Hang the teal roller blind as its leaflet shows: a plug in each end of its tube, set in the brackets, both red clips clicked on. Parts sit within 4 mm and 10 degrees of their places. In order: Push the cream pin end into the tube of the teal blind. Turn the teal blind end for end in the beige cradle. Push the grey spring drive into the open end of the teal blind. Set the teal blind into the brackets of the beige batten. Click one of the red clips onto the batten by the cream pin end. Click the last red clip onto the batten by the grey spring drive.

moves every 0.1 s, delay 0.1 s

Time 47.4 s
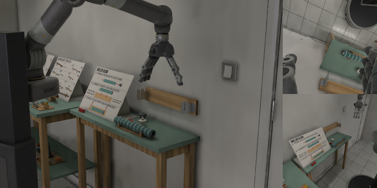C513 R519583684500600500415500552152t500408676i530590678m500590678r470590678e426487663

hold
R500502500
R500507500e500508500
R500515500e500516500
R500521501e500520500
R500525501e501521500
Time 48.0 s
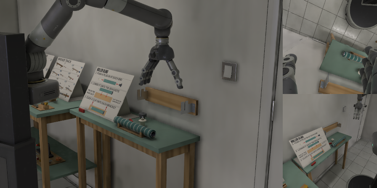C513 R519589684500600500415500552152t500408676i530590678m500590678r470590678e426493663

R500525500e501521499
R500519500e500519500
R499517500e499519500
R499519500e499520500
R500521500e500521500
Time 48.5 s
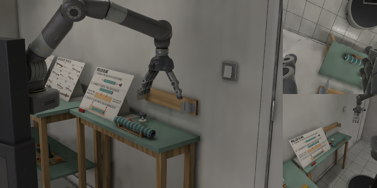C513 R519601684500600500415500552152t500408676i530590678m500590678r470590678e427505662

R501520500e500520500
R500520500e500520500
R499519500e500520500
R500516500e499519501
R500510500e498515501
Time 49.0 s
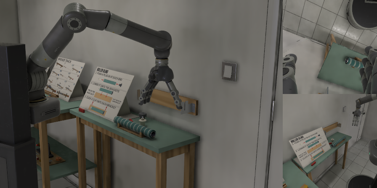C513 R519612684500600500415500552152t500408676i530590678m500590678r470590678e426516663

hold
hold
hold
hold
hold
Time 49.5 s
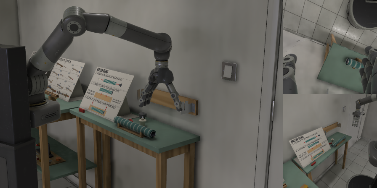C513 R519613684500600500415500552152t500408676i530590678m500590678r470590678e426517663

R498503508501502499500t500506500i500494500m500494500r500494500
R495506517503505498500t500512500i500488500m500488500r500488500
R490510531505508497500i500489500m500489500r500489500
R487514544506512495500t500510499i500490499m500490499r500490499
R484517552507514494500t500508499i500490499m500490499r500490499
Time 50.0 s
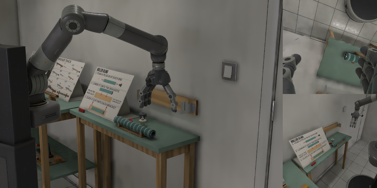C513 R516618697505600506422500563134t500420676i530577678m500577678r470577678e423515665

R483518555508515493500t500507500i500489500m500489500r500489500
R483519555508515492500t500506500i500488500m500488500r500488500
R483519556507515491500t500507500i500488500m500488500r500488500
R483518556507515491500t500507500i500488500m500488500r500488500
R483517553506514492500t500508499i500488500m500488500r500488500
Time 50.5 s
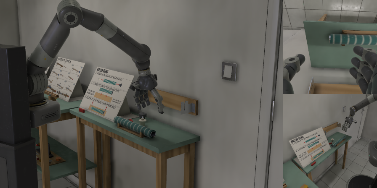C513 R507628728523596515444501583107t500430676i530560678m500560678r470560678e419508676

R485515546505512493500t500509499i500488500m500488500r500488500
R488512539504510493500t500510500i500488500m500488500r500488500
R490511534503509493500t500510500i500488500m500488500r500488500e497495531
R490511532503508494500t500511500i500489500m500489500r500489500e499498529
R491511531502508495500t500511500i500495500m500495500r500495500e499500530
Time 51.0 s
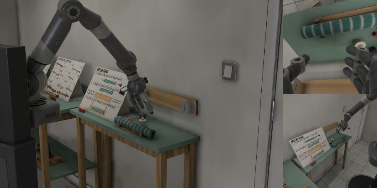C513 R500635749537591516462500592077t500442676i530542678m500542678r470542678e417505693

R491510530502508494500t500510500i500496500m500496500r500496500e498501531
R491509530502507494500t500512500e498501530
R491509529502507494500t500502500i500499500m500499500r500499500e498503531
R491510529501508494500t500505499i500496499m500496499r500496499
R491511530501508494500t500504500i500499500m500499500r500499500
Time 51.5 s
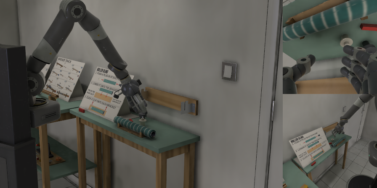C513 R496641765548587512476500597062t500453676i530539678m500539678r470539678e417507711

R492510530501508495500t500505500
R495509523501506496500t500505500
R497508514500504497500t500506500i500498500m500498500r500498500
R498505506500502498500t500511498i500494499m500494499r500494499
Rt500501500i500501500m500501500r500501500
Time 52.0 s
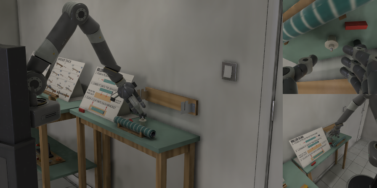C513 R493646776555583508485500599052t500461676i530536678m500536678r470536678e417510722

R500499500
hold
R501503501t500495500i500504500m500504500r500504500
R503513501
R505523501t500497500
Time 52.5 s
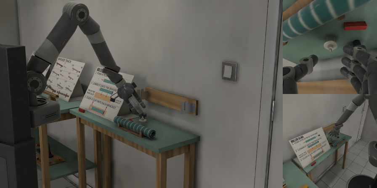C513 R494648776555583508485500599058t500458676i530540678m500540678r470540678e419512723

R506527501
R505525501t500505500i500495500m500495500r500495500
R503518501t500503500i500498500m500498500r500498500
R503511500t500509499i500496500m500496500r500496500
R502505500t500506500i500494500m500494500r500494500
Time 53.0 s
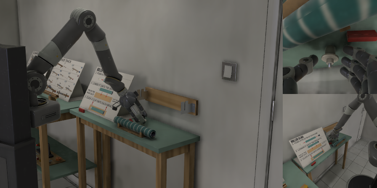C513 R496659777555583508485500599054t500461675i530538678m500538678r470538678e426519728

R501503500t500502500i500499500m500499500r500499500
Rt500508498i500494499m500494499r500494499
R500501500t500503500i500496500m500496500r500496500
Rt500503501
Rt500497502i500496501m500501501r500496501
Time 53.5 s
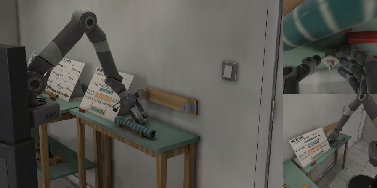C513 R496660777555583508485500599042t500467675i530531678m500532678r470531678e426520728

Rt500501500i500499500m500499500r500499500
Rt500510497i500496499m500495499r500496499
R500498500t500520494i500491497m500489497r500491497
R500492499m500488497
R501487497500501501500t500514496m500486497
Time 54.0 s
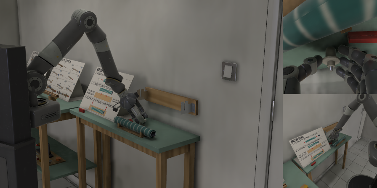C513 R496659777555583508485500599038t500474674i530523676m500535678r470523676e425519728

R504486491500503505500t500510497i500497500m500486497r500497500
R507488485501504509500t500506499i500500501m500486498r500500501
R510492481502505512500t500504499i500502501m500488497r500502501
R512492479503506513500t500502500i500503501m500489498r500503501
R512493477503506514500t500501500i500503501m500490498r500504501
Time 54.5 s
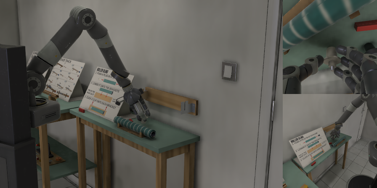C513 R501653767539592506495495600039t500473675i530523676m500535679r470523676e428516716

R513493474504506515500t500500501i500504501m500492498r500504501e520507457
R515492470506507518500e519510458
R517491467507509520500t500501500m500493499e519513459
R519490462509510522500e521519457
R521490454511512526500t500502499
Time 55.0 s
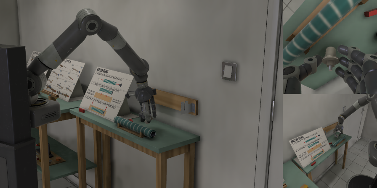C513 R508648752510599513513486598040t500470676i530526677m500532679r470526677e438522693

R524490448515513528500
R525492446518513527500
R524497448518513525500
R522503453518513523500t500504498
R518511457518512522500t500505498m500494498
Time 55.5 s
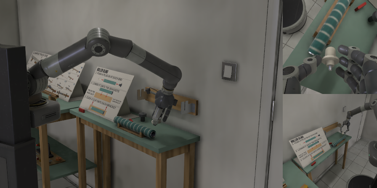C513 R520645725472585544545471584040t500469676i530526677m500532679r470526677e452547669

R511520464519511520500
R504528472519510519500t500506499i500499500m500493498r500499500
R496534481518509517500t500507499i500498500m500492498r500498500
R491536488515508514500
R490527493511506509500m500491498
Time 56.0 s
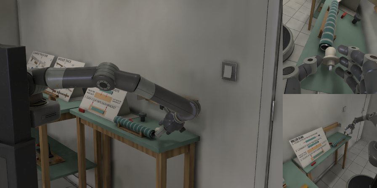C513 R520660711459551576571465562039t500470676i530525677m500532678r470524677e459582660

R493516497506504505500m500492499
R496507499503501502500t500504499i500501500m500493499r500501500
R498503500501500501500t500503499
Rt500502499i500502500m500494498r500502500
R500500500t500501500m500494499r500502501
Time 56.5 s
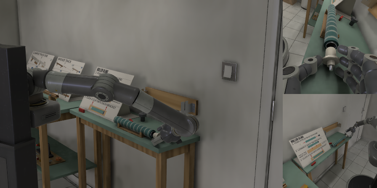C513 R519663711460547579573465558039t500470676i530525677m500533679r470525677e458588658

R500500501
R498500503500501500500t500503499m500493498
R495500505500502500500m500494499r500499500
R494500506500502500500
R494500506r500500499
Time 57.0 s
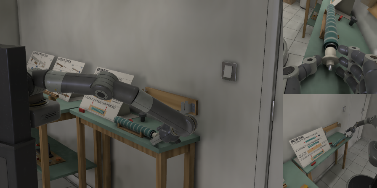C513 R517663713462547580574465557040t500469676i530526677m500532679r470526678e457584655

R495499506t500504499
R494500507
R493500508t500504499m500493498
R493500509t500505499i500499500r500499500
R493499509
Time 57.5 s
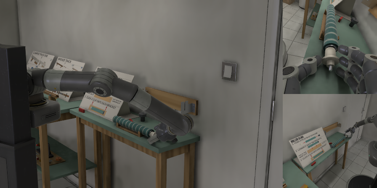C513 R514663717462547580574465557039t500469676i530526677m500532678r470526677e456581654

R493499508
R495500507t500506499
R496500505
hold
Rt500504499m500496500
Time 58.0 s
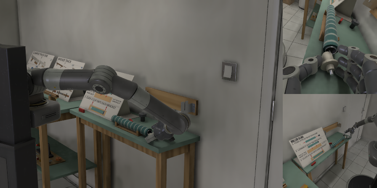C513 R512663720461547580574465557031t500473675i530525677m500528677r470525677e455578653

R500500500t500501500m500499501r500500501
Rm500500501
hold
Rt500496501i500504501m500503500r500503501
Rt500489501i500510501m500509500r500509500
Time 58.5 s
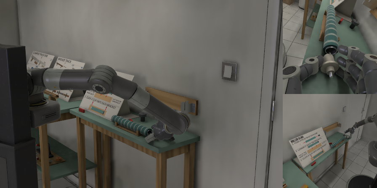C513 R512663720462547580574465557030t500474675i530526677m500527678r470526678e455578653

Rt500485501i500513501m500512500r500512500
Ri500511500m500510500r500511500
Rt500492500
hold
Rt500496500
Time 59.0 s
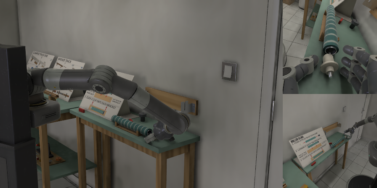C513 R512663720462547580575465557054t500461676i530539678m500539678r470539678e455578653

R500499500499501499500t500494500i500502500m500503500r500503500
R501495499492501496500t500493500
R501492498485501492500
R502491498477501489500t500497500e490443510
R503493498472501487500t500501500e488438519
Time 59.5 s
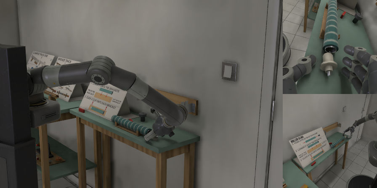C513 R513661719469566568572470562063t500455676i530541678m500541678r470541678e453562655

R503494499474501488500e488444526
R502497499480502491500
R501498499489501495500
hold
hold
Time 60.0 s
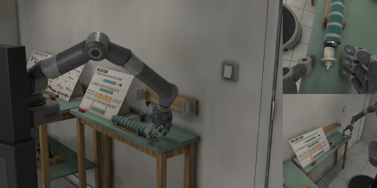C513 R514660718481587546570480568062t500456676i530541678m500541678r470541678e449544664

hold
R500504500501500500500t500505500i500495500m500495500r500495500
R500508500503500501500
R500507499t500505500m500495500r500495500
R499504500t500505500i500496500m500495500r500495500
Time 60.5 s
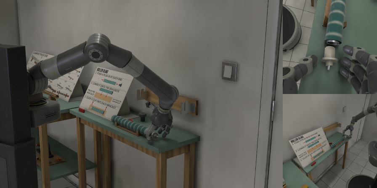C513 R514662718480585548570479568053t500460676i530536678m500537678r470537678e450546663

R499501500501500500500t500503500i500499500m500498500r500498500
Rt500509498i500495499m500495499r500495499
Rt500502500i500499500m500499500r500499500
R500500501t500507498i500496499m500496499r500496499
Rt500503500i500496500m500496500r500496500
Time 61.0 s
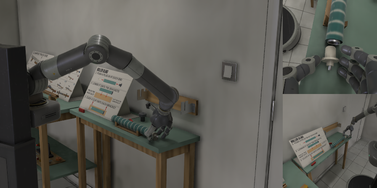C513 R514662718479585549570478568044t500466675i530533678m500533678r470533678e450547662

R500501500t500506499i500497500m500497500r500497500
Rt500513497i500494499m500493499r500494499
Rt500517495i500493498m500491498r500493498
Rt500513496i500495498r500494498
Rt500510498i500496500m500489498r500496500
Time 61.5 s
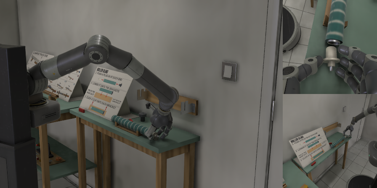C513 R514663718479585549570478568038t500474674i530525676m500535679r470525676e450547662

Rt500504500i500499501m500488498r500499501
Rt500501500i500501501m500490498r500501501
Rt500500501i500503501m500491498r500503501
Rt500499501r500503501
R500500500t500499501i500504501m500493499r500504501
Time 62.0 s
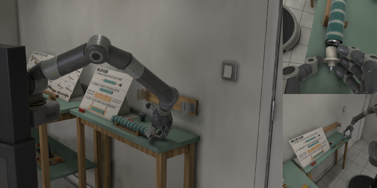C513 R514663718480585549570478568040t500470676i530526677m500533678r470526678e450547662

R500498499504502504500t500499500m500494499
R499497499509504509500m500495499
R499499498512505511500
R500500498512506511500i500501500m500497499r500501500
R500500498508504507500
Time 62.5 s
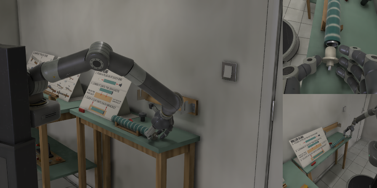C513 R513662717471572564579480558040t500468676i530529678m500532678r470528678e452557657

hold
Rt500503499m500496500
Ri500499500r500499500
R500500500501500500500t500504499
R500500501505497501500t500503499
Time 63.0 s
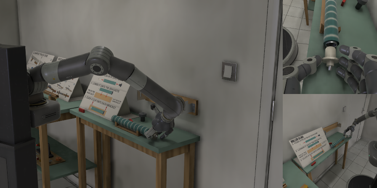C513 R513661717471570565579479557040t500469676i530529678m500532679r470528678e452559656

R501499503509494502500m500496499
R501500504508495502500t500502500
R498500504504497501500i500501500r500501500
R496499505t500501500
R496500505m500497499
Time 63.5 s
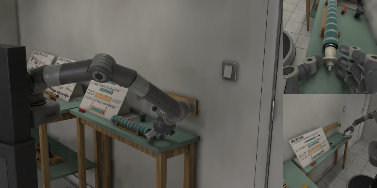C513 R513661719465562570575475561040t500468676i530529678m500532679r470528678e454566656

R497500503
R499500501
hold
Rt500502499
hold
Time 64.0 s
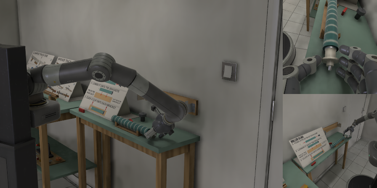C513 R512661720465563570575475561040t500468676i530529678m500532678r470529678e454565656

R498499503
R495499505t500503499m500496499
R494500507t500504499i500499500r500499500
R493500508m500495499
R494500508t500504499
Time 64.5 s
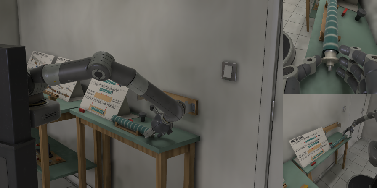C513 R510661723465562570575475561040t500469676i530529678m500532678r470528678e454563656

R495500507
R496499505
R497499503
R499500501t500502500m500496499
hold
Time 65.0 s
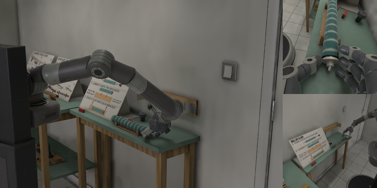C513 R508661725465563570576475561040t500469675i530528678m500532678r470528678e453562656

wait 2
Rt500501500m500498500
Rt500500499m500500501
Rt500498500i500502500m500502500r500502500
Rt500497500i500503500m500503500r500503500
Rt500496500i500505500m500504499r500505500
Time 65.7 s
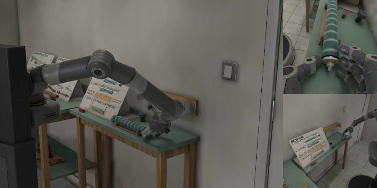C513 R508661725465563570575475561043t500467676i530530678m500533679r470529678e453562656

Rt500493500i500508500m500507500r500509500
Rt500493500i500507500m500504500
Rt500495500
hold
Ri500501500r500501500
hold
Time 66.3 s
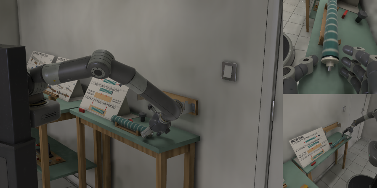C513 R508661725465563570575475561055t500460676i530538678m500538678r470538678e453562656

hold
R503492495
R505485489
R505482488499500499500
R503482493497500498500t500499500i500502500m500501499r500501500
R495482507492502495500
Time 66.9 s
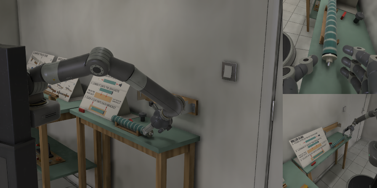C513 R510654721466565568575475561055t500460676i530538678m500538678r470538678e451557656

R487483521486503492500m500501500e481448513
R478487531481504489500t500499500r500501500e476443518
R473492537478504488500e474446522
R470496538477504488500e476450535
R470497537477504489500e477453551
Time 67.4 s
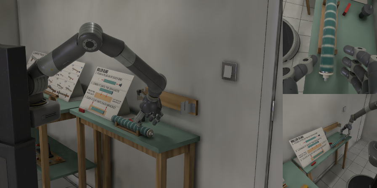C513 R497649739488591539576483563057t500459676i530540678m500539678r470539678e440529668

R470499537478505489500e478460558
R472499535479504490500e480470557
R475499531480504491500e483480554
R482501523485503493500e487488545
R489503515491502496500e491493534
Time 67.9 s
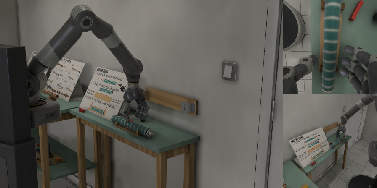C513 R485649754504600508578492562057t500459676i530540678m500539678r470539678e430514696

R495502507495501498500
hold
hold
hold
R501509500
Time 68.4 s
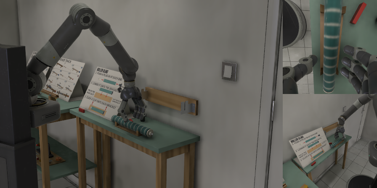C513 R483650755506600504578493562057t500459676i530540678m500539678r470539678e428513701

R502518501
R502521501
R502519501t500504500i500496500m500496500r500496500
R501513501t500503500i500499500m500498500r500499500
R501508500t500508499i500496500m500495500r500496500
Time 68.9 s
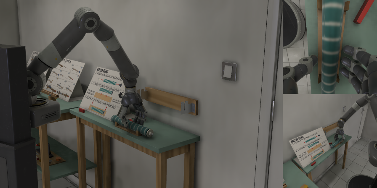C513 R484659756506600504578493562054t500461676i530538678m500537678r470537678e434518704

R500504500t500506500i500494500m500495500r500494500
R499503500i500490500m500495500r500490500
Rt500504501i500496500m500495500r500495500
R500501500t500504500i500496500m500495500r500495500
R500501500t500501500i500500501m500499500r500499500
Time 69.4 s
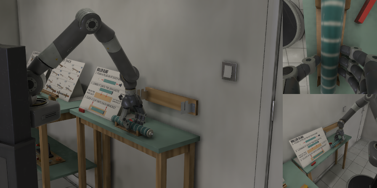C513 R484661756506600504578493562041t500467676i530531678m500531678r470531678e434519705

Rt500507498i500495499m500496499r500495499
Rt500515496i500492498m500493498r500492498
Rt500519494i500490497m500491497r500490497
Rt500516495
R501500498t500516495i500490498m500491498r500489498
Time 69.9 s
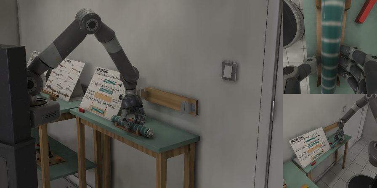C513 R484661756506600504578493562037t500469675i530530678m500530678r470530678e435519705

R504501495t500515496r500490498
R511501486t500514496i500491498m500492498
R517501479r500491498
R518501477t500513496i500492498
R514499482m500493498r500492498
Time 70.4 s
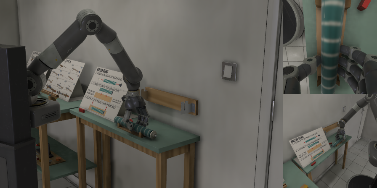C513 R491662748506600504578493562037t500469675i530529678m500529678r470529678e436520700

R507493490
R502489496500500500500t500512496
R499485500500498500500t500512497m500494499
R498483499500496500500i500493498
R499486499500491500500
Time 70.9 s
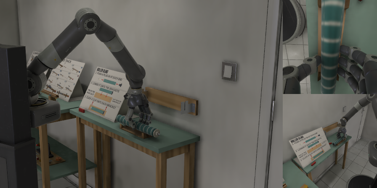C513 R492656745506600504576493564037t500469675i530529678m500529678r470529678e434518697

R500490500500486501500e500500489
R500492501499481501500e503503488
R500493501499477501500e503503489
R500493502500473500500
R500494503500470500500
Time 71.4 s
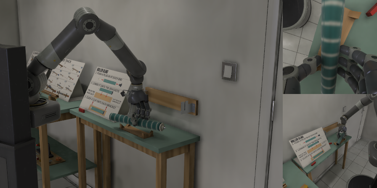C513 R492651746503600505540494591037t500469676i530529678m500529678r470529678e434518691

R498495503499469501500t500511497
R498497504499468501500r500493499
R498498505500467500500
R497498504500467500500
R497499504499467500500
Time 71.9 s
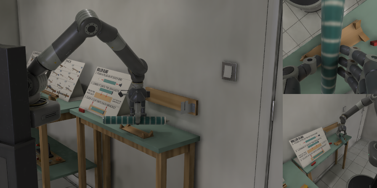C513 R490650748499600505478495598037t500469676i530529678m500529678r470529679e437521687

R498499505499468500500e507507495
R498499505499468500500e507508494
R497499504499467499500
R497498504500467499500
R497498505500468500500
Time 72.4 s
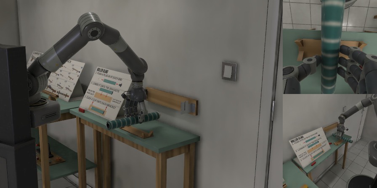C513 R489650750498600502429497570037t500469676i530529678m500529678r470529679e440525685

R498498504499468500500t500510497i500494499m500495499r500493498
R498498505499467499500
R497498505500467499500
R496499505500467500500e505506495
R497500504500468499500
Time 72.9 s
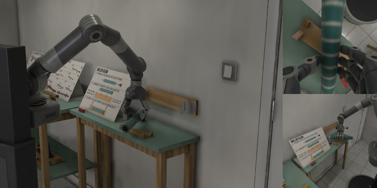C513 R488649753498600500401498514037t500469675i530529678m500529678r470529678e442527683

R498502504500468499500
R497504504500467499500
R497505504500468499500
R497505502500471499500
R497505502500475500500
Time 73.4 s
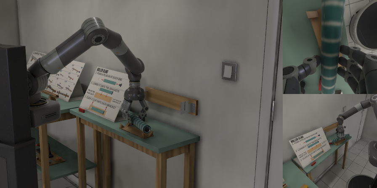C513 R486652755500600499411500454037t500469675i530529678m500529678r470529678e444530683

R499504501500482500500e505508495
R500503500501489500500e503506495
R500501500501495500500
R499499500
hold
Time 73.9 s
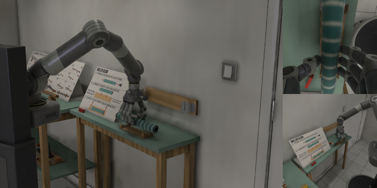C513 R486653755500600500422500438037t500469675i530529678m500529678r470529678e446532681

R500499499500500500500
hold
hold
R499506500
R498512500
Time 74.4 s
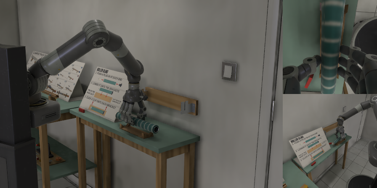C513 R486654755500600500422500438037t500469675i530529678m500529678r470529678e446533681

R498514500
R499512500
R499508500
R500505500
R500502500
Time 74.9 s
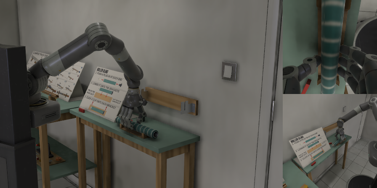C513 R486661755500600500422500438037t500469675i530529678m500529678r470529678e448535682

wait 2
R500500500t500505499i500497499m500498499r500497499
Rt500499500i500500501m500499500r500499500
Rt500498500i500502500m500502500r500501500
Rt500497500i500503500m500503500r500503500
Rt500497500i500504500m500504500r500504500
Rt500492500i500508500m500508500r500509500
Rt500494500i500506500m500506500
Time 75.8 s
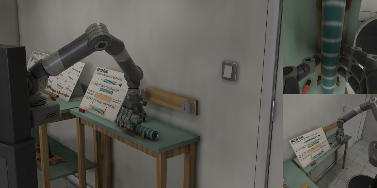C513 R486661755500600500422500438047t500464676i530534679m500534678r470534679e448536682

Rt500495500r500505500
hold
hold
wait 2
R499491500
R500482501501500501500
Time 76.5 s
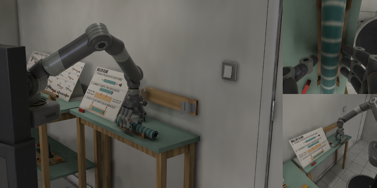C513 R486660755500600500422500438055t500460676i530538679m500538678r470539679e448535682

R500477503501502501500
R501477505502507502500t500496500i500503499m500503499r500503499e495494495
R502479513504515504500e499500495
R503482520507523506500t500497500m500503500
R504486527510528506500r500501500
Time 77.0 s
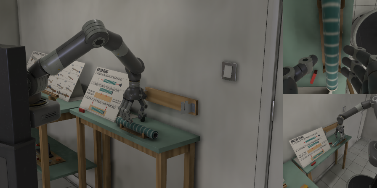C513 R486648759496600506412499452060t500457676i530541678m500540678r470541678e446532680

R506489529512531505500
R506494529513531503500
R506500529513531501500
R504505528513529499500
R503507525512527497500
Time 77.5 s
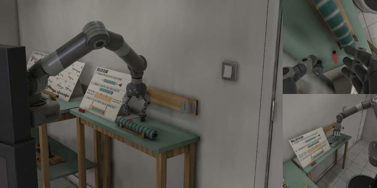C513 R489645777502595532401498513062t500457676i530541678m500542678r470541678e446532680

R501509522511524496500
R500509519509521496500
R500508517508519496500
R501506515507516495500
R501504512505512496500
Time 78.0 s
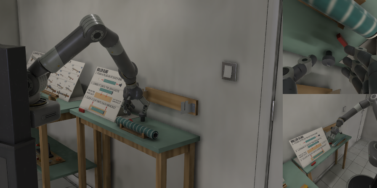C513 R491650787521588542412499548062t500457676i530541678m500542678r470541678e439523695

R500502509503509497500e481484536
R501502506502508497500e479485539
R500501507502508497500e475486543
R499502507502507498500
R500500506502506498500
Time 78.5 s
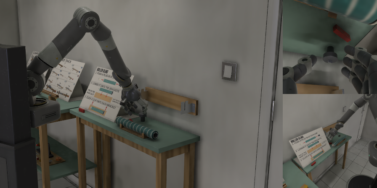C513 R491651792533584542422499562062t500457676i530541678m500542678r470541678e428516717

R503497504501504498500e478494531
R502496503500502498500e491497512
Re497499504
hold
hold
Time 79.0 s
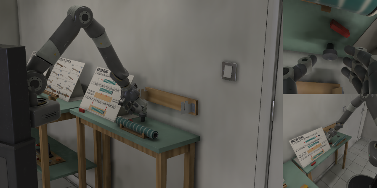C513 R492650794537583542425500566062t500457676i530541678m500542678r470541678e422514725

R504507505500501500500
R509514509500503500500
R510516512
R509513511500501500500t500504500i500496500m500496500r500496500
R507509506t500505500i500498500m500497500r500498500
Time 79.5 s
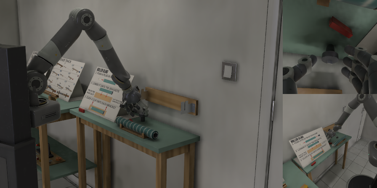C513 R495656798538583541427500568062t500457676i530541678m500542678r470541678e425520732

R504506504t500503500i500497500m500497500r500497500
R502503503t500505500i500491500m500495500r500490500
R501501502t500505500i500490500m500495500r500495500
R501501501i500496500m500495500r500495500
Rt500505500i500496500m500495500r500496500
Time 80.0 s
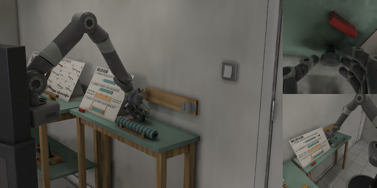C513 R497658800538583541427500569049t500463676i530532678m500535678r470533678e426522733

Rt500505500m500495500
R500500500t500506498i500496499m500497499r500497499
Rt500513497i500494499m500493498r500495499
Rt500516495i500493498m500491497r500494498
R500499500t500511497i500496499r500496499
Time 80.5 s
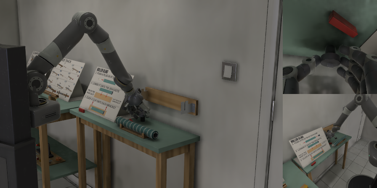C513 R497659800538583541427500569043t500468675i530527677m500535678r470528677e426522733

R498493498i500496500m500488498r500496500
R495487495499500500500t500506499i500499500m500489498r500499500
R490485487496498501500t500504500i500500501
R488485478493497501500t500502500i500502501m500490499r500502501
R490487470490498503500t500502500m500491499
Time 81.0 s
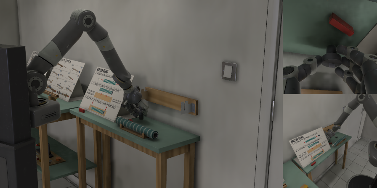C513 R494654796537585538426502567043t500470675i530523677m500536679r470524676e425517724

R491488468489500505500t500501500i500502501m500493499r500503501e509493459
R498489463489504508500t500501500i500503501m500494499r500503501e507496465
R504490460489510512500t500500499e511502468
R513491457490516516500t500500499m500495499r500502500
R521492457493521520500i500502500r500502500
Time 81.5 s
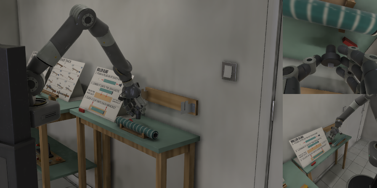C513 R493647775526595517432506573044t500467676i530527678m500534679r470528678e430515705

R525494459496524522500t500502500i500501500m500494499r500501500
R526495460498525523500t500505499i500499499r500499499
R526496459500524523500t500508499i500497499m500493498r500497499
R526496456501523523500
R525496452502523523500t500507499m500493498
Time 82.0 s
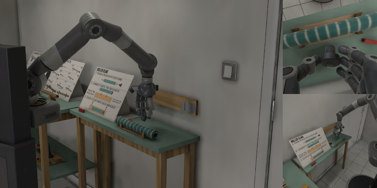C513 R505644752490599508471489595043t500467676i530526677m500534679r470527677e444529695

R525496449504523524500t500505499
R525497447506523523500t500503499i500501500m500493498r500501500
R525500449508523522500t500502500m500494499
R523504452510524520500t500501500r500502501
R521511456512525518500
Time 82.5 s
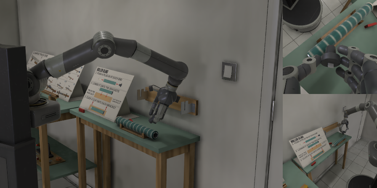C513 R519642725458586530521477595044t500467676i530526677m500534678r470527677e457553681

R517518461514524516500
R511527467515523515500
R504533475514521514500i500501500
R497537483512517512500
R493533491510512508500
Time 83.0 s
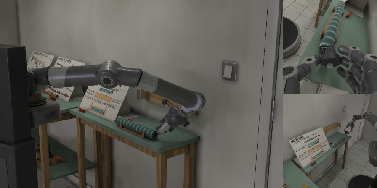C513 R525654708457560568565468569044t500466676i530526677m500534678r470529678e461582666

R494522496507508505500
R497512498503505503500t500503499
R499505500501502501500
hold
Rt500504499i500499500m500494499
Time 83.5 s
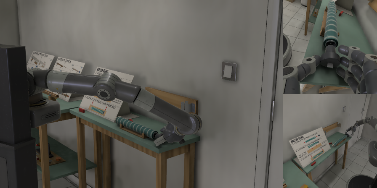C513 R523663707461550577574468559044t500466676i530527677m500533678r470528678e460588662

Rr500499500
R499500500501500500500t500505499
R498500501503499500500
R498499503503499500500
R498499504502500501500
R496499504t500503499m500495499
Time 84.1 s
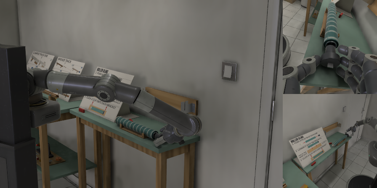C513 R522663708461548578574466558043t500467676i530526677m500533679r470528678e459589662

R495500504i500501500r500501500
R497499504
hold
Rm500494499
Rt500504499i500499500r500499500
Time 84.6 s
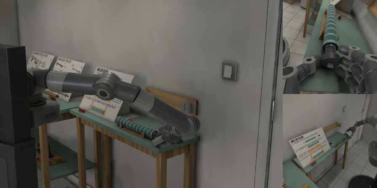C513 R521662709460547579574466558044t500467676i530527677m500533679r470528678e459587661

R499500500t500505499
hold
hold
R498499502t500504499
R496499505m500495499
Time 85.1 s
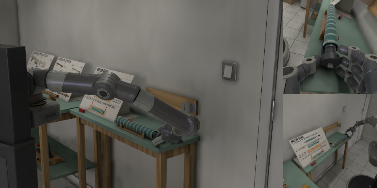C513 R520662710460547579574466558043t500467676i530526677m500534679r470527678e459586660

R494499507t500503499e498493494
R494499508i500501500r500501500
R494499507
R495500506m500494499
R496500505t500504499
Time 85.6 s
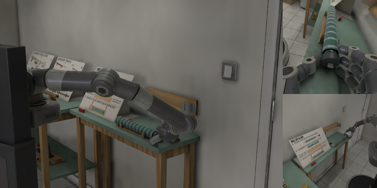C513 R517662714460547579574466558044t500467676i530527677m500534679r470528678e458582658

R497499504t500505499i500499500r500499499
hold
Rr500499500
Rm500493498
hold
Rt500503499m500495499
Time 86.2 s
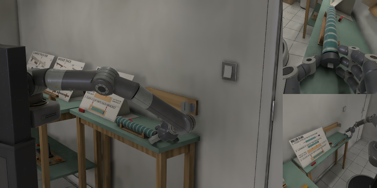C513 R516662715461547579574466558043t500467676i530526677m500533679r470527678e458581658

Rt500501500m500499500
Rt500499500i500501500m500501500r500501500
Rt500498500i500503500m500502500r500503500
Rt500496500i500504500m500503500r500504500
Rt500495500i500505500m500505500r500505500
Rt500493500i500510501m500505500r500509500
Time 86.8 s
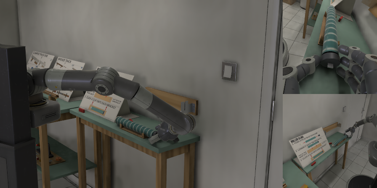C513 R516662715460547579574466558049t500464676i530529677m500536679r470530678e458581658

Rt500495500m500503500
Rt500497500i500507500r500506500
Rm500500499
Ri500502500
hold
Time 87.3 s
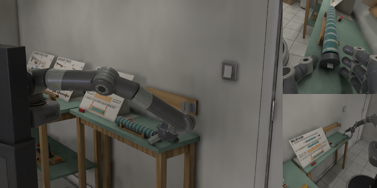C513 R516662715460547579574466558057t500459676i530539678m500539678r470539678e458581658

hold
R502495494
R504490488
R505486485499500499500
R504483487498500499500t500499500r500501500
R500479497492501497500e492466494
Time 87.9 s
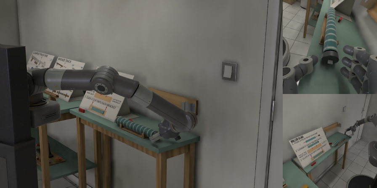C513 R518656709462550577574467558057t500459676i530539678m500539678r470539678e457578657

R495478509485502494500e487442497
R488481521480502492500e482432503
R483487530477503492500e479436507
R480491536474503492500e479441515
R475494540471503491500e481442533
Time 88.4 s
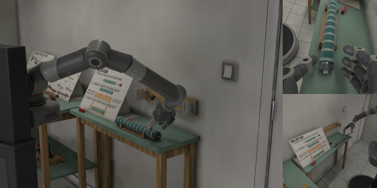C513 R512649721473579555573480565058t500459676i530539678m500539678r470539678e448546659

R472497543470503492500e482443553
R472499543470503493500e486456561
R474499541471503494500e489470559
R476500537474503495500e491482559
R480501530479502496500e494491552
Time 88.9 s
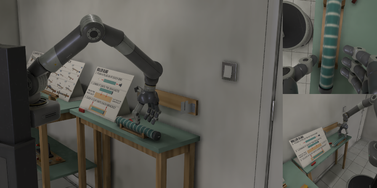C513 R497649742486599507576506564058t500459676i530539678m500539678r470539678e441525690

R487502520485501497500e498498536
R493503511491501498500
hold
hold
hold
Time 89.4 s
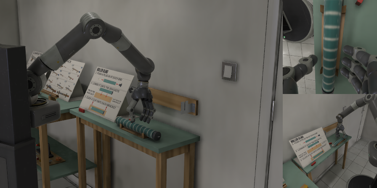C513 R493650748489599492578513562058t500459676i530539678m500539678r470539678e440524701

hold
R499509500499500500500
R497518500
R497521499
R498519499t500504500i500497500m500496500r500496500
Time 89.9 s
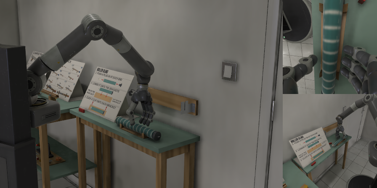C513 R492656748489599491578514561058t500459676i530539678m500539678r470539678e442527702

R498513499t500503500i500498500m500499500r500499500
R499508499t500509499i500496500m500496500r500496500
R499504499t500506500i500493500m500494500r500494500
R499503500i500495500m500490500r500490500
R500502500t500504500i500495500m500496500r500496500
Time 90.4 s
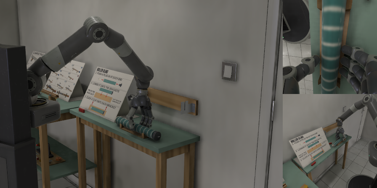C513 R492661747489599491578514562044t500466676i530533678m500533678r470533678e443529702

Rt500505500i500495500m500496500r500496500
Rt500504499i500498500m500499500r500499500
Rt500511497i500495499m500494499r500494499
Rt500518494i500491497m500490497r500490497
R500500500t500516494
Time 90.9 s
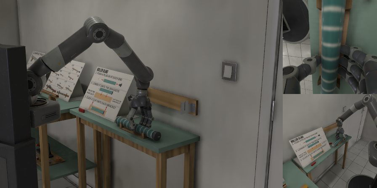C513 R492661747489599491578514562036t500471675i530530678m500530678r470530678e444529702

Rt500516495i500489497m500490497r500490497
Rt500514496i500491498m500491498r500491498
Rt500513496
Ri500492498
R500495500m500492498r500492498
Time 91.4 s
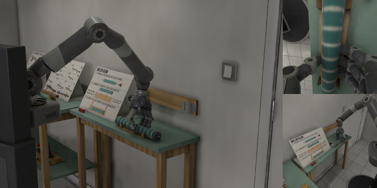C513 R492661747489599491578514561036t500470675i530529678m500529677r470529677e444529702

R500489500t500512497m500493499
R500483500501500499500r500493499
R501480500502500498500
R505476502506500493500t500512497i500493499
R509471504511500486500t500511497i500494499
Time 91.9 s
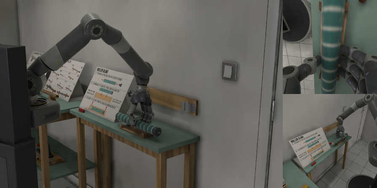C513 R493653748495600496578507562036t500470675i530529678m500529678r470529678e438522699

R512465504515500481500m500494498r500494498e466467474
R514462505518500477500t500510497e462468472
R515463506519500476500t500509498i500495499m500495499r500495499
R515465506519500477500
R515467506519500477500
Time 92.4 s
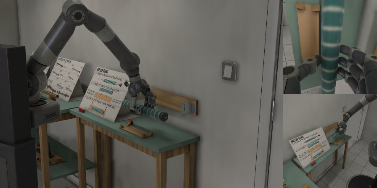C513 R502633752535590527570456556037t500469676i530529678m500529678r470529678e419506687

R515469506518500478500i500496499m500496499r500496499
R514470506517500479500t500509497
R514471506517499479500i500497499m500497499r500497499
R516474508517499479500t500508498e506504493
R519481509517500479500e522513489
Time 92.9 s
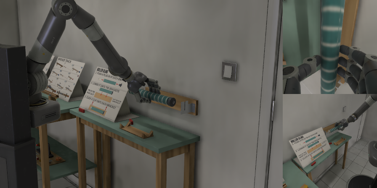C513 R511616756565556551544417535037t500469676i530529678m500529678r470529678e412503685

R521488512517500479500t500509497i500496499m500496499r500496499e536523487
R523497515516500480500e548534491
R523505517514500482500e551540498
R517508514510500487500t500510497e541535501
R509506509506500492500t500511497r500496499
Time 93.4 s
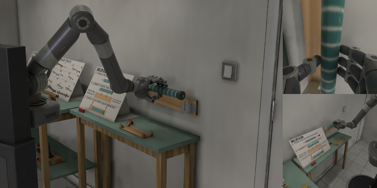C513 R523615764577518561514402511037t500468676i530529678m500528678r470528678e434519682

R503502504503500496500i500496499m500496499
hold
hold
hold
hold
hold
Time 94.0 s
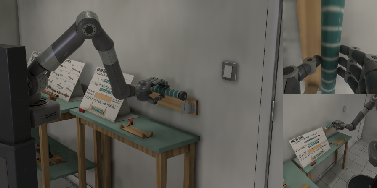C513 R524615765578514562511401509037t500469676i530529678m500528678r470528678e438522681

hold
hold
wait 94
R500503500
R500507499
R501508498
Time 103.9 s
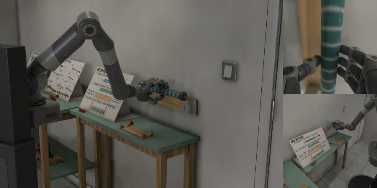C513 R524617765578514561511401509037t500469676i530529678m500528678r470528678e439523681

R502507497
R502508498500500499500
R501510498
R500512499
R500513500
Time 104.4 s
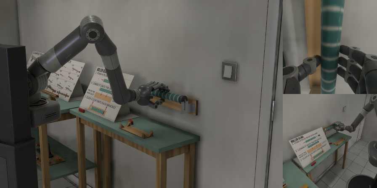C513 R524623764578513562510401509037t500469676i530529678m500528678r470528678e443528681

R500513500
R499511500
R499506500
hold
R499500500
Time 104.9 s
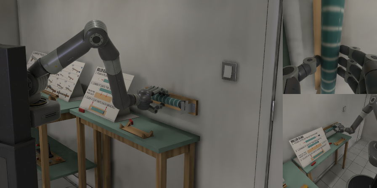C513 R524628764578513561510401509037t500469676i530529678m500528678r470528678e446532681

hold
hold
R499505500
R499512500
R500513500
R500509500
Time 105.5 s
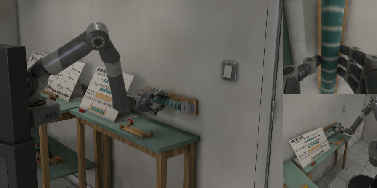C513 R524632765578513561510401509037t500469676i530529678m500528678r470528678e448536681

R499504500
hold
hold
R500501500t500505499i500498500m500498500r500497500
Rt500499500i500499500m500499500r500499500
Rt500498500i500501500m500501500r500501500
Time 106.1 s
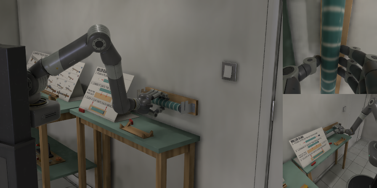C513 R524633765578513561510401508037t500469676i530530678m500530678r470529678e449537681

Rt500497500i500502500m500502500r500502500
Rt500496500i500504500m500504500r500504500
Rt500492500i500508500m500508500r500508500
Rt500493500
hold
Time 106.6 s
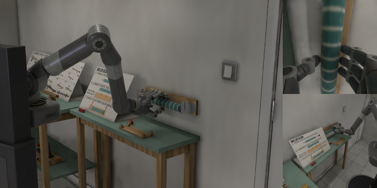C513 R524633765578513561510401509049t500463676i530535679m500535678r470535678e449537681

hold
hold
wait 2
R492499494
R484498489
R479497490498499501500
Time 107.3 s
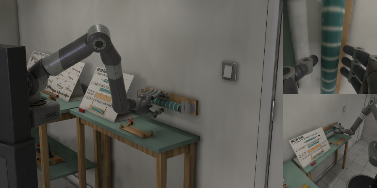C513 R522633763578513561510401509056t500460676i530539678m500538678r470538678e448536679

R475497497496497501500t500496501i500504500m500504500r500504500
R464499509492495502500t500494501i500505500m500506500r500506500
R455500519487492503500t500495500m500505500
R448499525485490503500
R445499526484490503500
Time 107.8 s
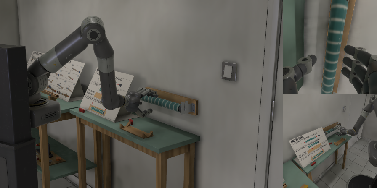C513 R499632768569528566511405528065t500455676i530543678m500543678r470544678e438522686

R445500526484489502500
R445501527484488502500
R446502528484487503500e466475523
R447503530485485503500e466479520
R450505532485484503500e467482521
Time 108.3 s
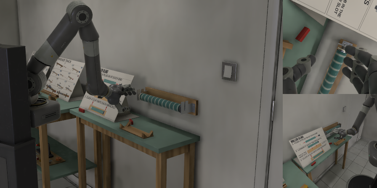C513 R471634781554548569506416554066t500454676i530543678m500544678r470544678e420507701

R451506535484484504500e470485521
R453507538483483505500
R454509539483482505500
R456510540483482506500
R457511542482482506500
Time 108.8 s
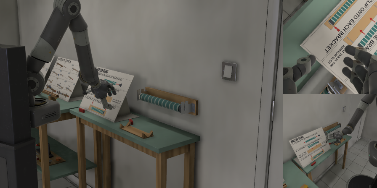C513 R444639802528572564489436576066t500454676i530543678m500544678r470544678e408503714

R459512543481481506500
R458513544481480505500
R460514544481481504500
R460515545480481503500
R460516546479481502500
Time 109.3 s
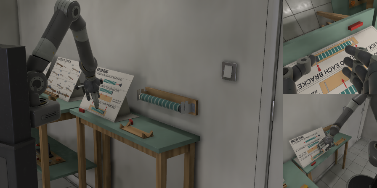C513 R421646825502592539463465586066t500454676i530543678m500544678r470544678e407511736

R461517545480482500500
R465516540483484498500
R471514534486487497500
R480511524490491497500
R489508514495495498500
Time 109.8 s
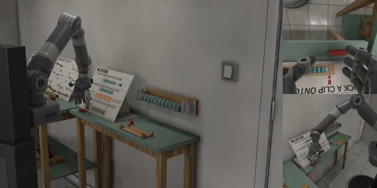C513 R402655847497600506437494577066t500454676i530543678m500544678r470544678e401530763

R496503505499498499500
R499500501
R500500500
hold
R500501500
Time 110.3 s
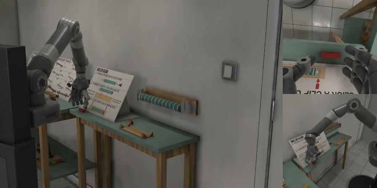C513 R400657849498600503435497576066t500454676i530543678m500544678r470544678e400532765

R499508501500498500500
R499516502500497500500t500503500i500498500m500497500r500497500
R499516502500498500500t500504500m500498500r500498500
R500511501500498500500t500503500i500496500m500497500r500497500
R500506500t500510500i500489500m500489500r500489500
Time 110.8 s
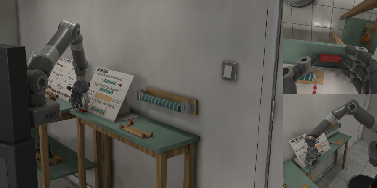C513 R399662850498600502432497573063t500456676i530542678m500542678r470542678e401536768

R500503499t500512500i500487500m500488500r500488500
R500501500t500512500m500488500r500488500
R500501500t500506499i500499499m500497499r500499499
Rt500512496i500498498m500492497r500498498
Rt500519493i500495497m500487496r500496497
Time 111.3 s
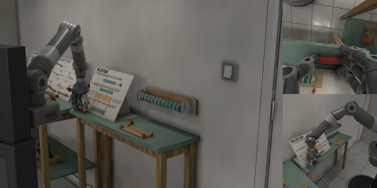C513 R399664850498600503432497573051t500463676i530531678m500537679r470531678e401536768

Rt500518494
Rt500519495i500492499m500481496r500493499
R500499500t500516496m500478496
R500493499500501500500r500496500
R502486498t500516496i500497500m500475495r500497500
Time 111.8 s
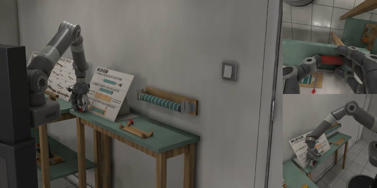C513 R399663850498600503432497573049t500469674i530522676m500542679r470524676e401535768

R509480490500505500500e506485486
R516477480501510501500e509478478
R526474470501515502500t500514496m500477495
R532472464501518502500t500512496i500501500m500480496
R536472462501519501500t500511497r500501500
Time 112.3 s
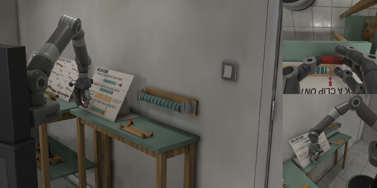C513 R408651839497600505446494584049t500469675i530520676m500542679r470522676e404522754

R538473462501519501500t500510498
R538474463501520502500i500502501m500477496r500502501
R539474463501521502500
R540474464501521501500i500501500
R540474464501520500500m500480496
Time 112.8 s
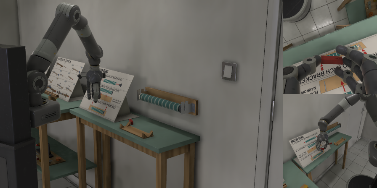C513 R429636819497599510482490598049t500468676i530522676m500540679r470523676e405509734

R539475465501520501500m500482497
R540475465501521501500t500511497m500481496
R542476465501521500500m500480496
R543478466501520500500t500510497m500479496
R545479469501520501500
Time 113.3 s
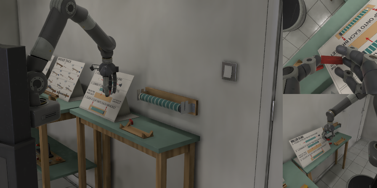C513 R452622799502599513522487597050t500468676i530522676m500540679r470524676e402502721

R548481473500520501500
R550484480499521501500t500511497m500480496
R550486490499521501500
R546491505498519501500
R540496519497517501500
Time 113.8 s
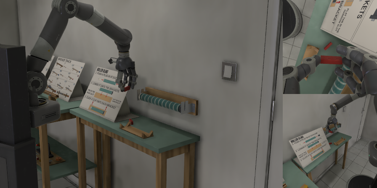C513 R479613789504599512558488581050t500467676i530522676m500540679r470524676e410506722

R531500531496515501500
R523502537495512500500
R514503531496508500500
R507503520498505500500
R503501508
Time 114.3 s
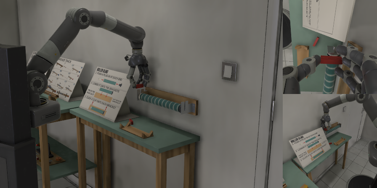C513 R493613804503600504575495566050t500467676i530522676m500540679r470524676e420520738

hold
hold
hold
R500503501502500500500
R500506501503500500500
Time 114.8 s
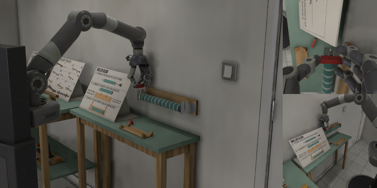C513 R493614806504600505576494565050t500467676i530522676m500540679r470524676e420520738

R501507500
R500508500
R500509500
R500508500
hold
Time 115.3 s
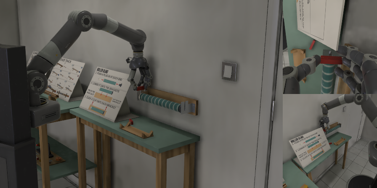C513 R493618806504600506576493565050t500467676i530522676m500540679r470524676e421521738

R500501500
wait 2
Rt500509498m500485497
Rt500503499m500495499
Rt500499500i500501500m500501500r500501500
Rt500498500i500502500m500502500r500502500
Rt500496500i500504500m500503500r500504500
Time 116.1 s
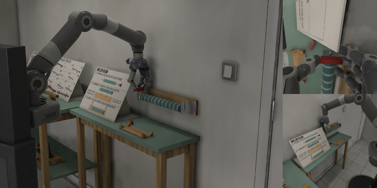C513 R493619806504600506576493565053t500466676i530523676m500542679r470524676e421521738

Rt500495500i500505500m500504500r500505500
Rt500487500i500518501m500511499r500517501
Rt500490500i500518502m500507499r500517501
Rm500502499r500514501
Ri500507501m500496500
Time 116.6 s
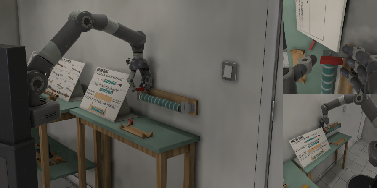C513 R493619806504600506576493565072t500455676i530541678m500550678r470542678e421521738

Ri500503500m500495500
Ri500502500m500496500
hold
hold
R499495499
R498489498
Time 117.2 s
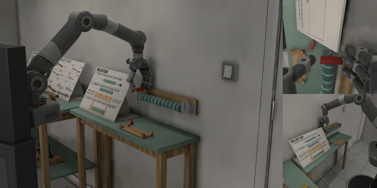C513 R493618806504600506576493565068t500454676i530544678m500545678r470544678e421520737

R496488495501499501500
R493491492
R489495488501500501500
R486498487
R488500489500500501500
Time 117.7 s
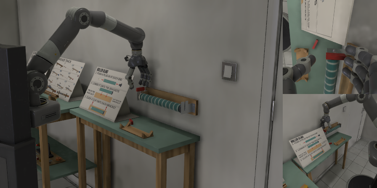C513 R489614801503600508576493565068t500454676i530544678m500545678r470544678e417514732

R492503493
R497507497
R499510499
R500511500
R499514500
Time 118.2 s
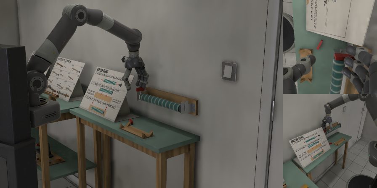C513 R486616799503600509575492565068t500454676i530544678m500545677r470544678e416513731

R499513499
R499512499m500500502
hold
Rm500500503
R499510499
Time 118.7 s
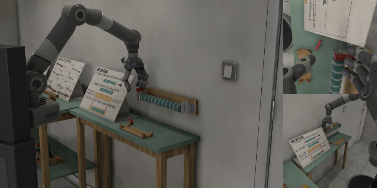C513 R487616799505599510575490565068t500454676i530544678m500545676r470544678e415512731

R499506499
R500500499m500500503
R501493499498499503500
R503487497499497502500t500504500i500496500m500496501r500496500
R508484491500491501500t500512500i500488500m500487499r500488500
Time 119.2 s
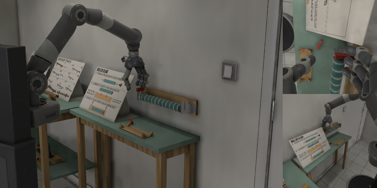C513 R487613798503600509574492567067t500454676i530544678m500544680r470543678e415512730

R512487484501483501500m500487498
R512494476501476501500t500512500i500488500m500486499r500488500
R507501471501471500500t500512500i500488500m500488499r500488500
R498508472501468500500t500502500i500499500m500499500r500499500
R492513476500467499500t500509498i500496499m500496499r500496499
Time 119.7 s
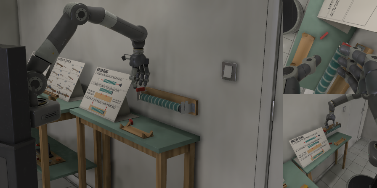C513 R490612784497599511529491595035t500469676i530528678m500528678r470528678e418510721

R490518482499467498500t500505500i500496500m500497500r500497500e503497485
R488521487499468498500t500508498i500495499m500495499r500495499
R489523491499468498500t500501501i500499501m500498501r500499501
R491523495499467498500t500503500i500499500m500498500r500499500
R494524498499467498500t500509497i500495499m500495499r500496499
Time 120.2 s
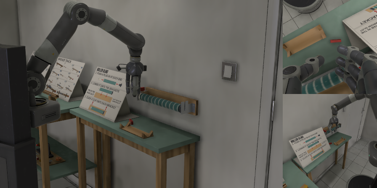C513 R484624779496600507466492594025t500475675i530525678m500524678r470525678e421510716

R497524500499468498500t500501500i500499500m500499500r500499500
R498525500499468498500t500498501i500499500
R498526501499468498500t500495502i500501501r500501501
R497526502500468498500
R496526503500468497500
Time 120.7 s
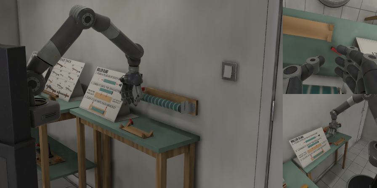C513 R483638779496600503417495556024t500475676i530523678m500523678r470524678e428516716

R493526504501468497500
R491526506501468497500
R493524510501468497500
R494523513501468498500
R496519515501471498500
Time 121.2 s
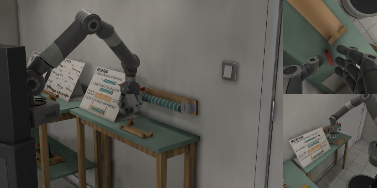C513 R480651783499600503400499503025t500475676i530523678m500523678r470524678e434522718

R499515515501475498500
R500511512501483499500
R501508508500490499500
R501504504
hold
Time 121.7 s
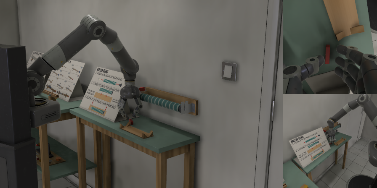C513 R480657789500600503404501474025t500475676i530523678m500523678r470524678e438527720

hold
hold
R501508501
R502516502t500503500i500496500m500497500r500496500
R503516501t500504499i500498499m500498499r500498499
R502510500t500503500i500497500m500497500r500497500
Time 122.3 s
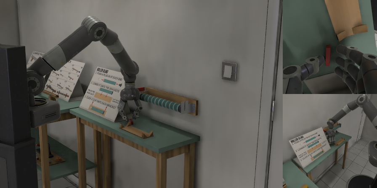C513 R480662790500600503403501474022t500476676i530521678m500521678r470522678e440530722

R501506500t500504500i500495500m500496500r500495500
R501503501t500504501r500496501
R501502501t500504500i500495500m500496500r500495500
R500501500t500504500i500495500m500495500r500495500
Rt500505500i500495500r500495500
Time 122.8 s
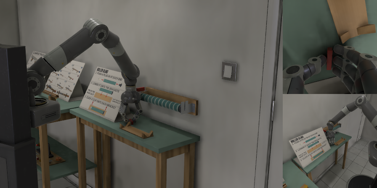C513 R481664790500600503403501474013t500481676i530516678m500517678r470517678e441532723

Rt500505500i500495500m500496500r500495500
Rt500501500i500499500m500499500r500499500
Rt500508496i500496498m500496498r500496498
R500500500t500516492i500492496m500492496r500492496
R499493499t500521490i500489495m500490496r500489495
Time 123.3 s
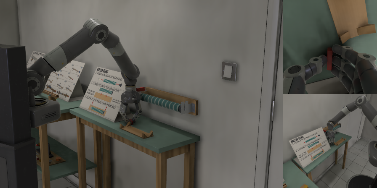C513 R481664790500600503403501474007t500484676i530513678m500514678r470514678e441532723

R498485497501500500500t500519491m500490496
R498478494503503498500t500519491i500489495
R500474488504507496500
R505468480504511495500i500489496r500489496
R512464473505515495500
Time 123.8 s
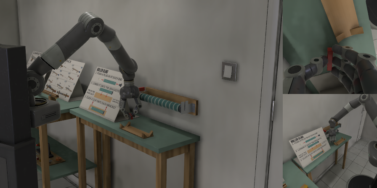C513 R481651784507599508402508484006t500484675i530513678m500514677r470514678e433520715

R522466468503517497500
R531470465500518500500
R537473466499518503500
R540474466498517505500
R541473467498517504500
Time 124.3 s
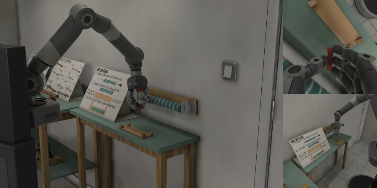C513 R499634766509599507402508518006t500484675i530513678m500514677r470514678e429514705

R540472470499518502500
R540472471500518501500
R542473471500518501500
R545476471499518502500
R547480474499518503500
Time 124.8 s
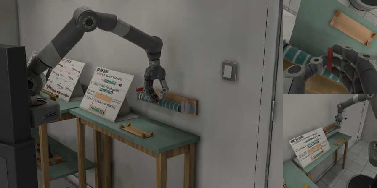C513 R522619749507600504414504550006t500484675i530513678m500514677r470514678e434519703

R546485477500517503500
R544489479500515503500
R540493481500513502500
R536497483500512501500
R531499486500511500500
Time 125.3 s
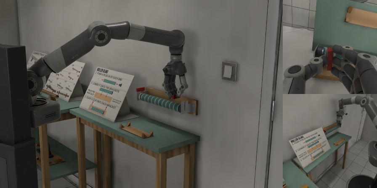C513 R545613737502600503431499573006t500484675i530513678m500514678r470514678e449538706

R522502490500508500500
R514504494500505500500
hold
hold
R500499500
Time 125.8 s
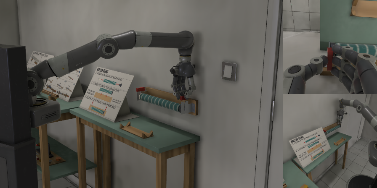C513 R552614734502600503438499578006t500484675i530513678m500514678r470514678e455548708

hold
hold
R500504499504500501500
R501507498507500502500
R501508497505500502500
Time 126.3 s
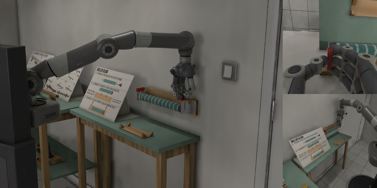C513 R552615734500600508438494578006t500484675i530513678m500514678r470514678e456549705

R501507499503501501500
R499507501
R499508500
R501510500
R501510500
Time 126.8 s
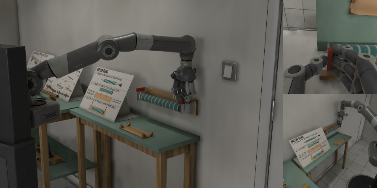C513 R552619734500599511438491578006t500485675i530513678m500514677r470514678e456550704

R500511500t500517492i500488495m500489496r500488495
R500513500
hold
R501511500t500519492i500490497r500489496
R501506500
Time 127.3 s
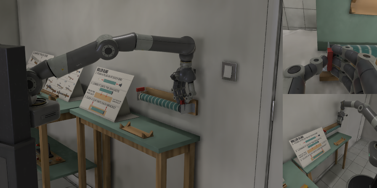C513 R552619734500599511438492578006t500484674i530513677m500514677r470513678e456550704

R500501500
R500499500
R500497500
hold
R500497500
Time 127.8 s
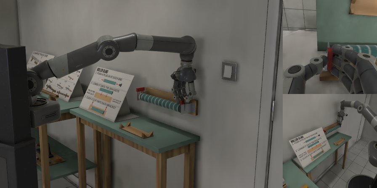C513 R552619734499599510438491578006t500484675i530513678m500514678r470514678e456550704

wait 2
Rt500510496i500494498m500495498r500494498
Rt500499500i500499500m500499500r500499500
Rt500498500i500501500m500501500r500501500
Rt500497500i500503500m500503500r500503500
Rt500497499i500504499m500504499r500504499
Rt500497500i500504500m500504500r500504500
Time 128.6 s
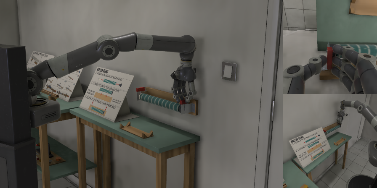C513 R552618734500599511438491578014t500481675i530517678m500517678r470517678e456550704

R500501500t500498500i500505500r500504500
Rt500498500m500502500r500503500
hold
hold
Rt500499501
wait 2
R500493500
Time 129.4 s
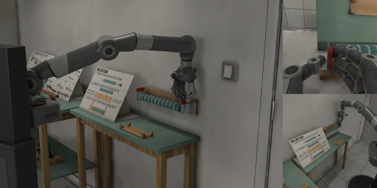C513 R552618734500599511438491578019t500478676i530521678m500520678r470521678e456550704

R498485499
R492480498
R484478497
R473473496
R465468495e469450483
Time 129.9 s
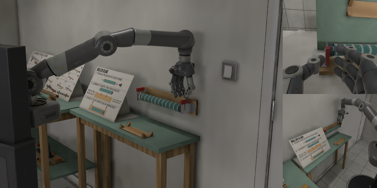C513 R547609733500599511438492578019t500478676i530521678m500520678r470521678e449537701

R463467495
R466470495
R475479497
R484487499
R493494500
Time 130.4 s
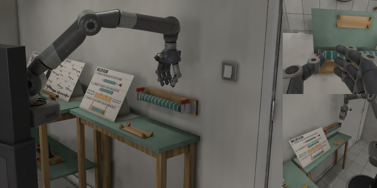C513 R530594730501599511438492578019t500478676i530521678m500520678r470521678e435518695

R498498500
R500500500
hold
hold
hold
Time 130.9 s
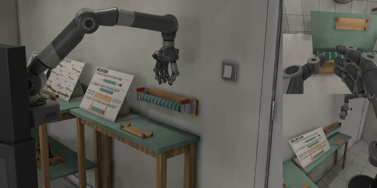C513 R529593730500599511438491578019t500478676i530521678m500520678r470521678e435518696

hold
hold
hold
hold
hold
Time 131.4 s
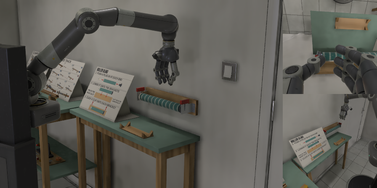C513 R529593730500599511438491578019t500478676i530521678m500520678r470521678e435518696

done
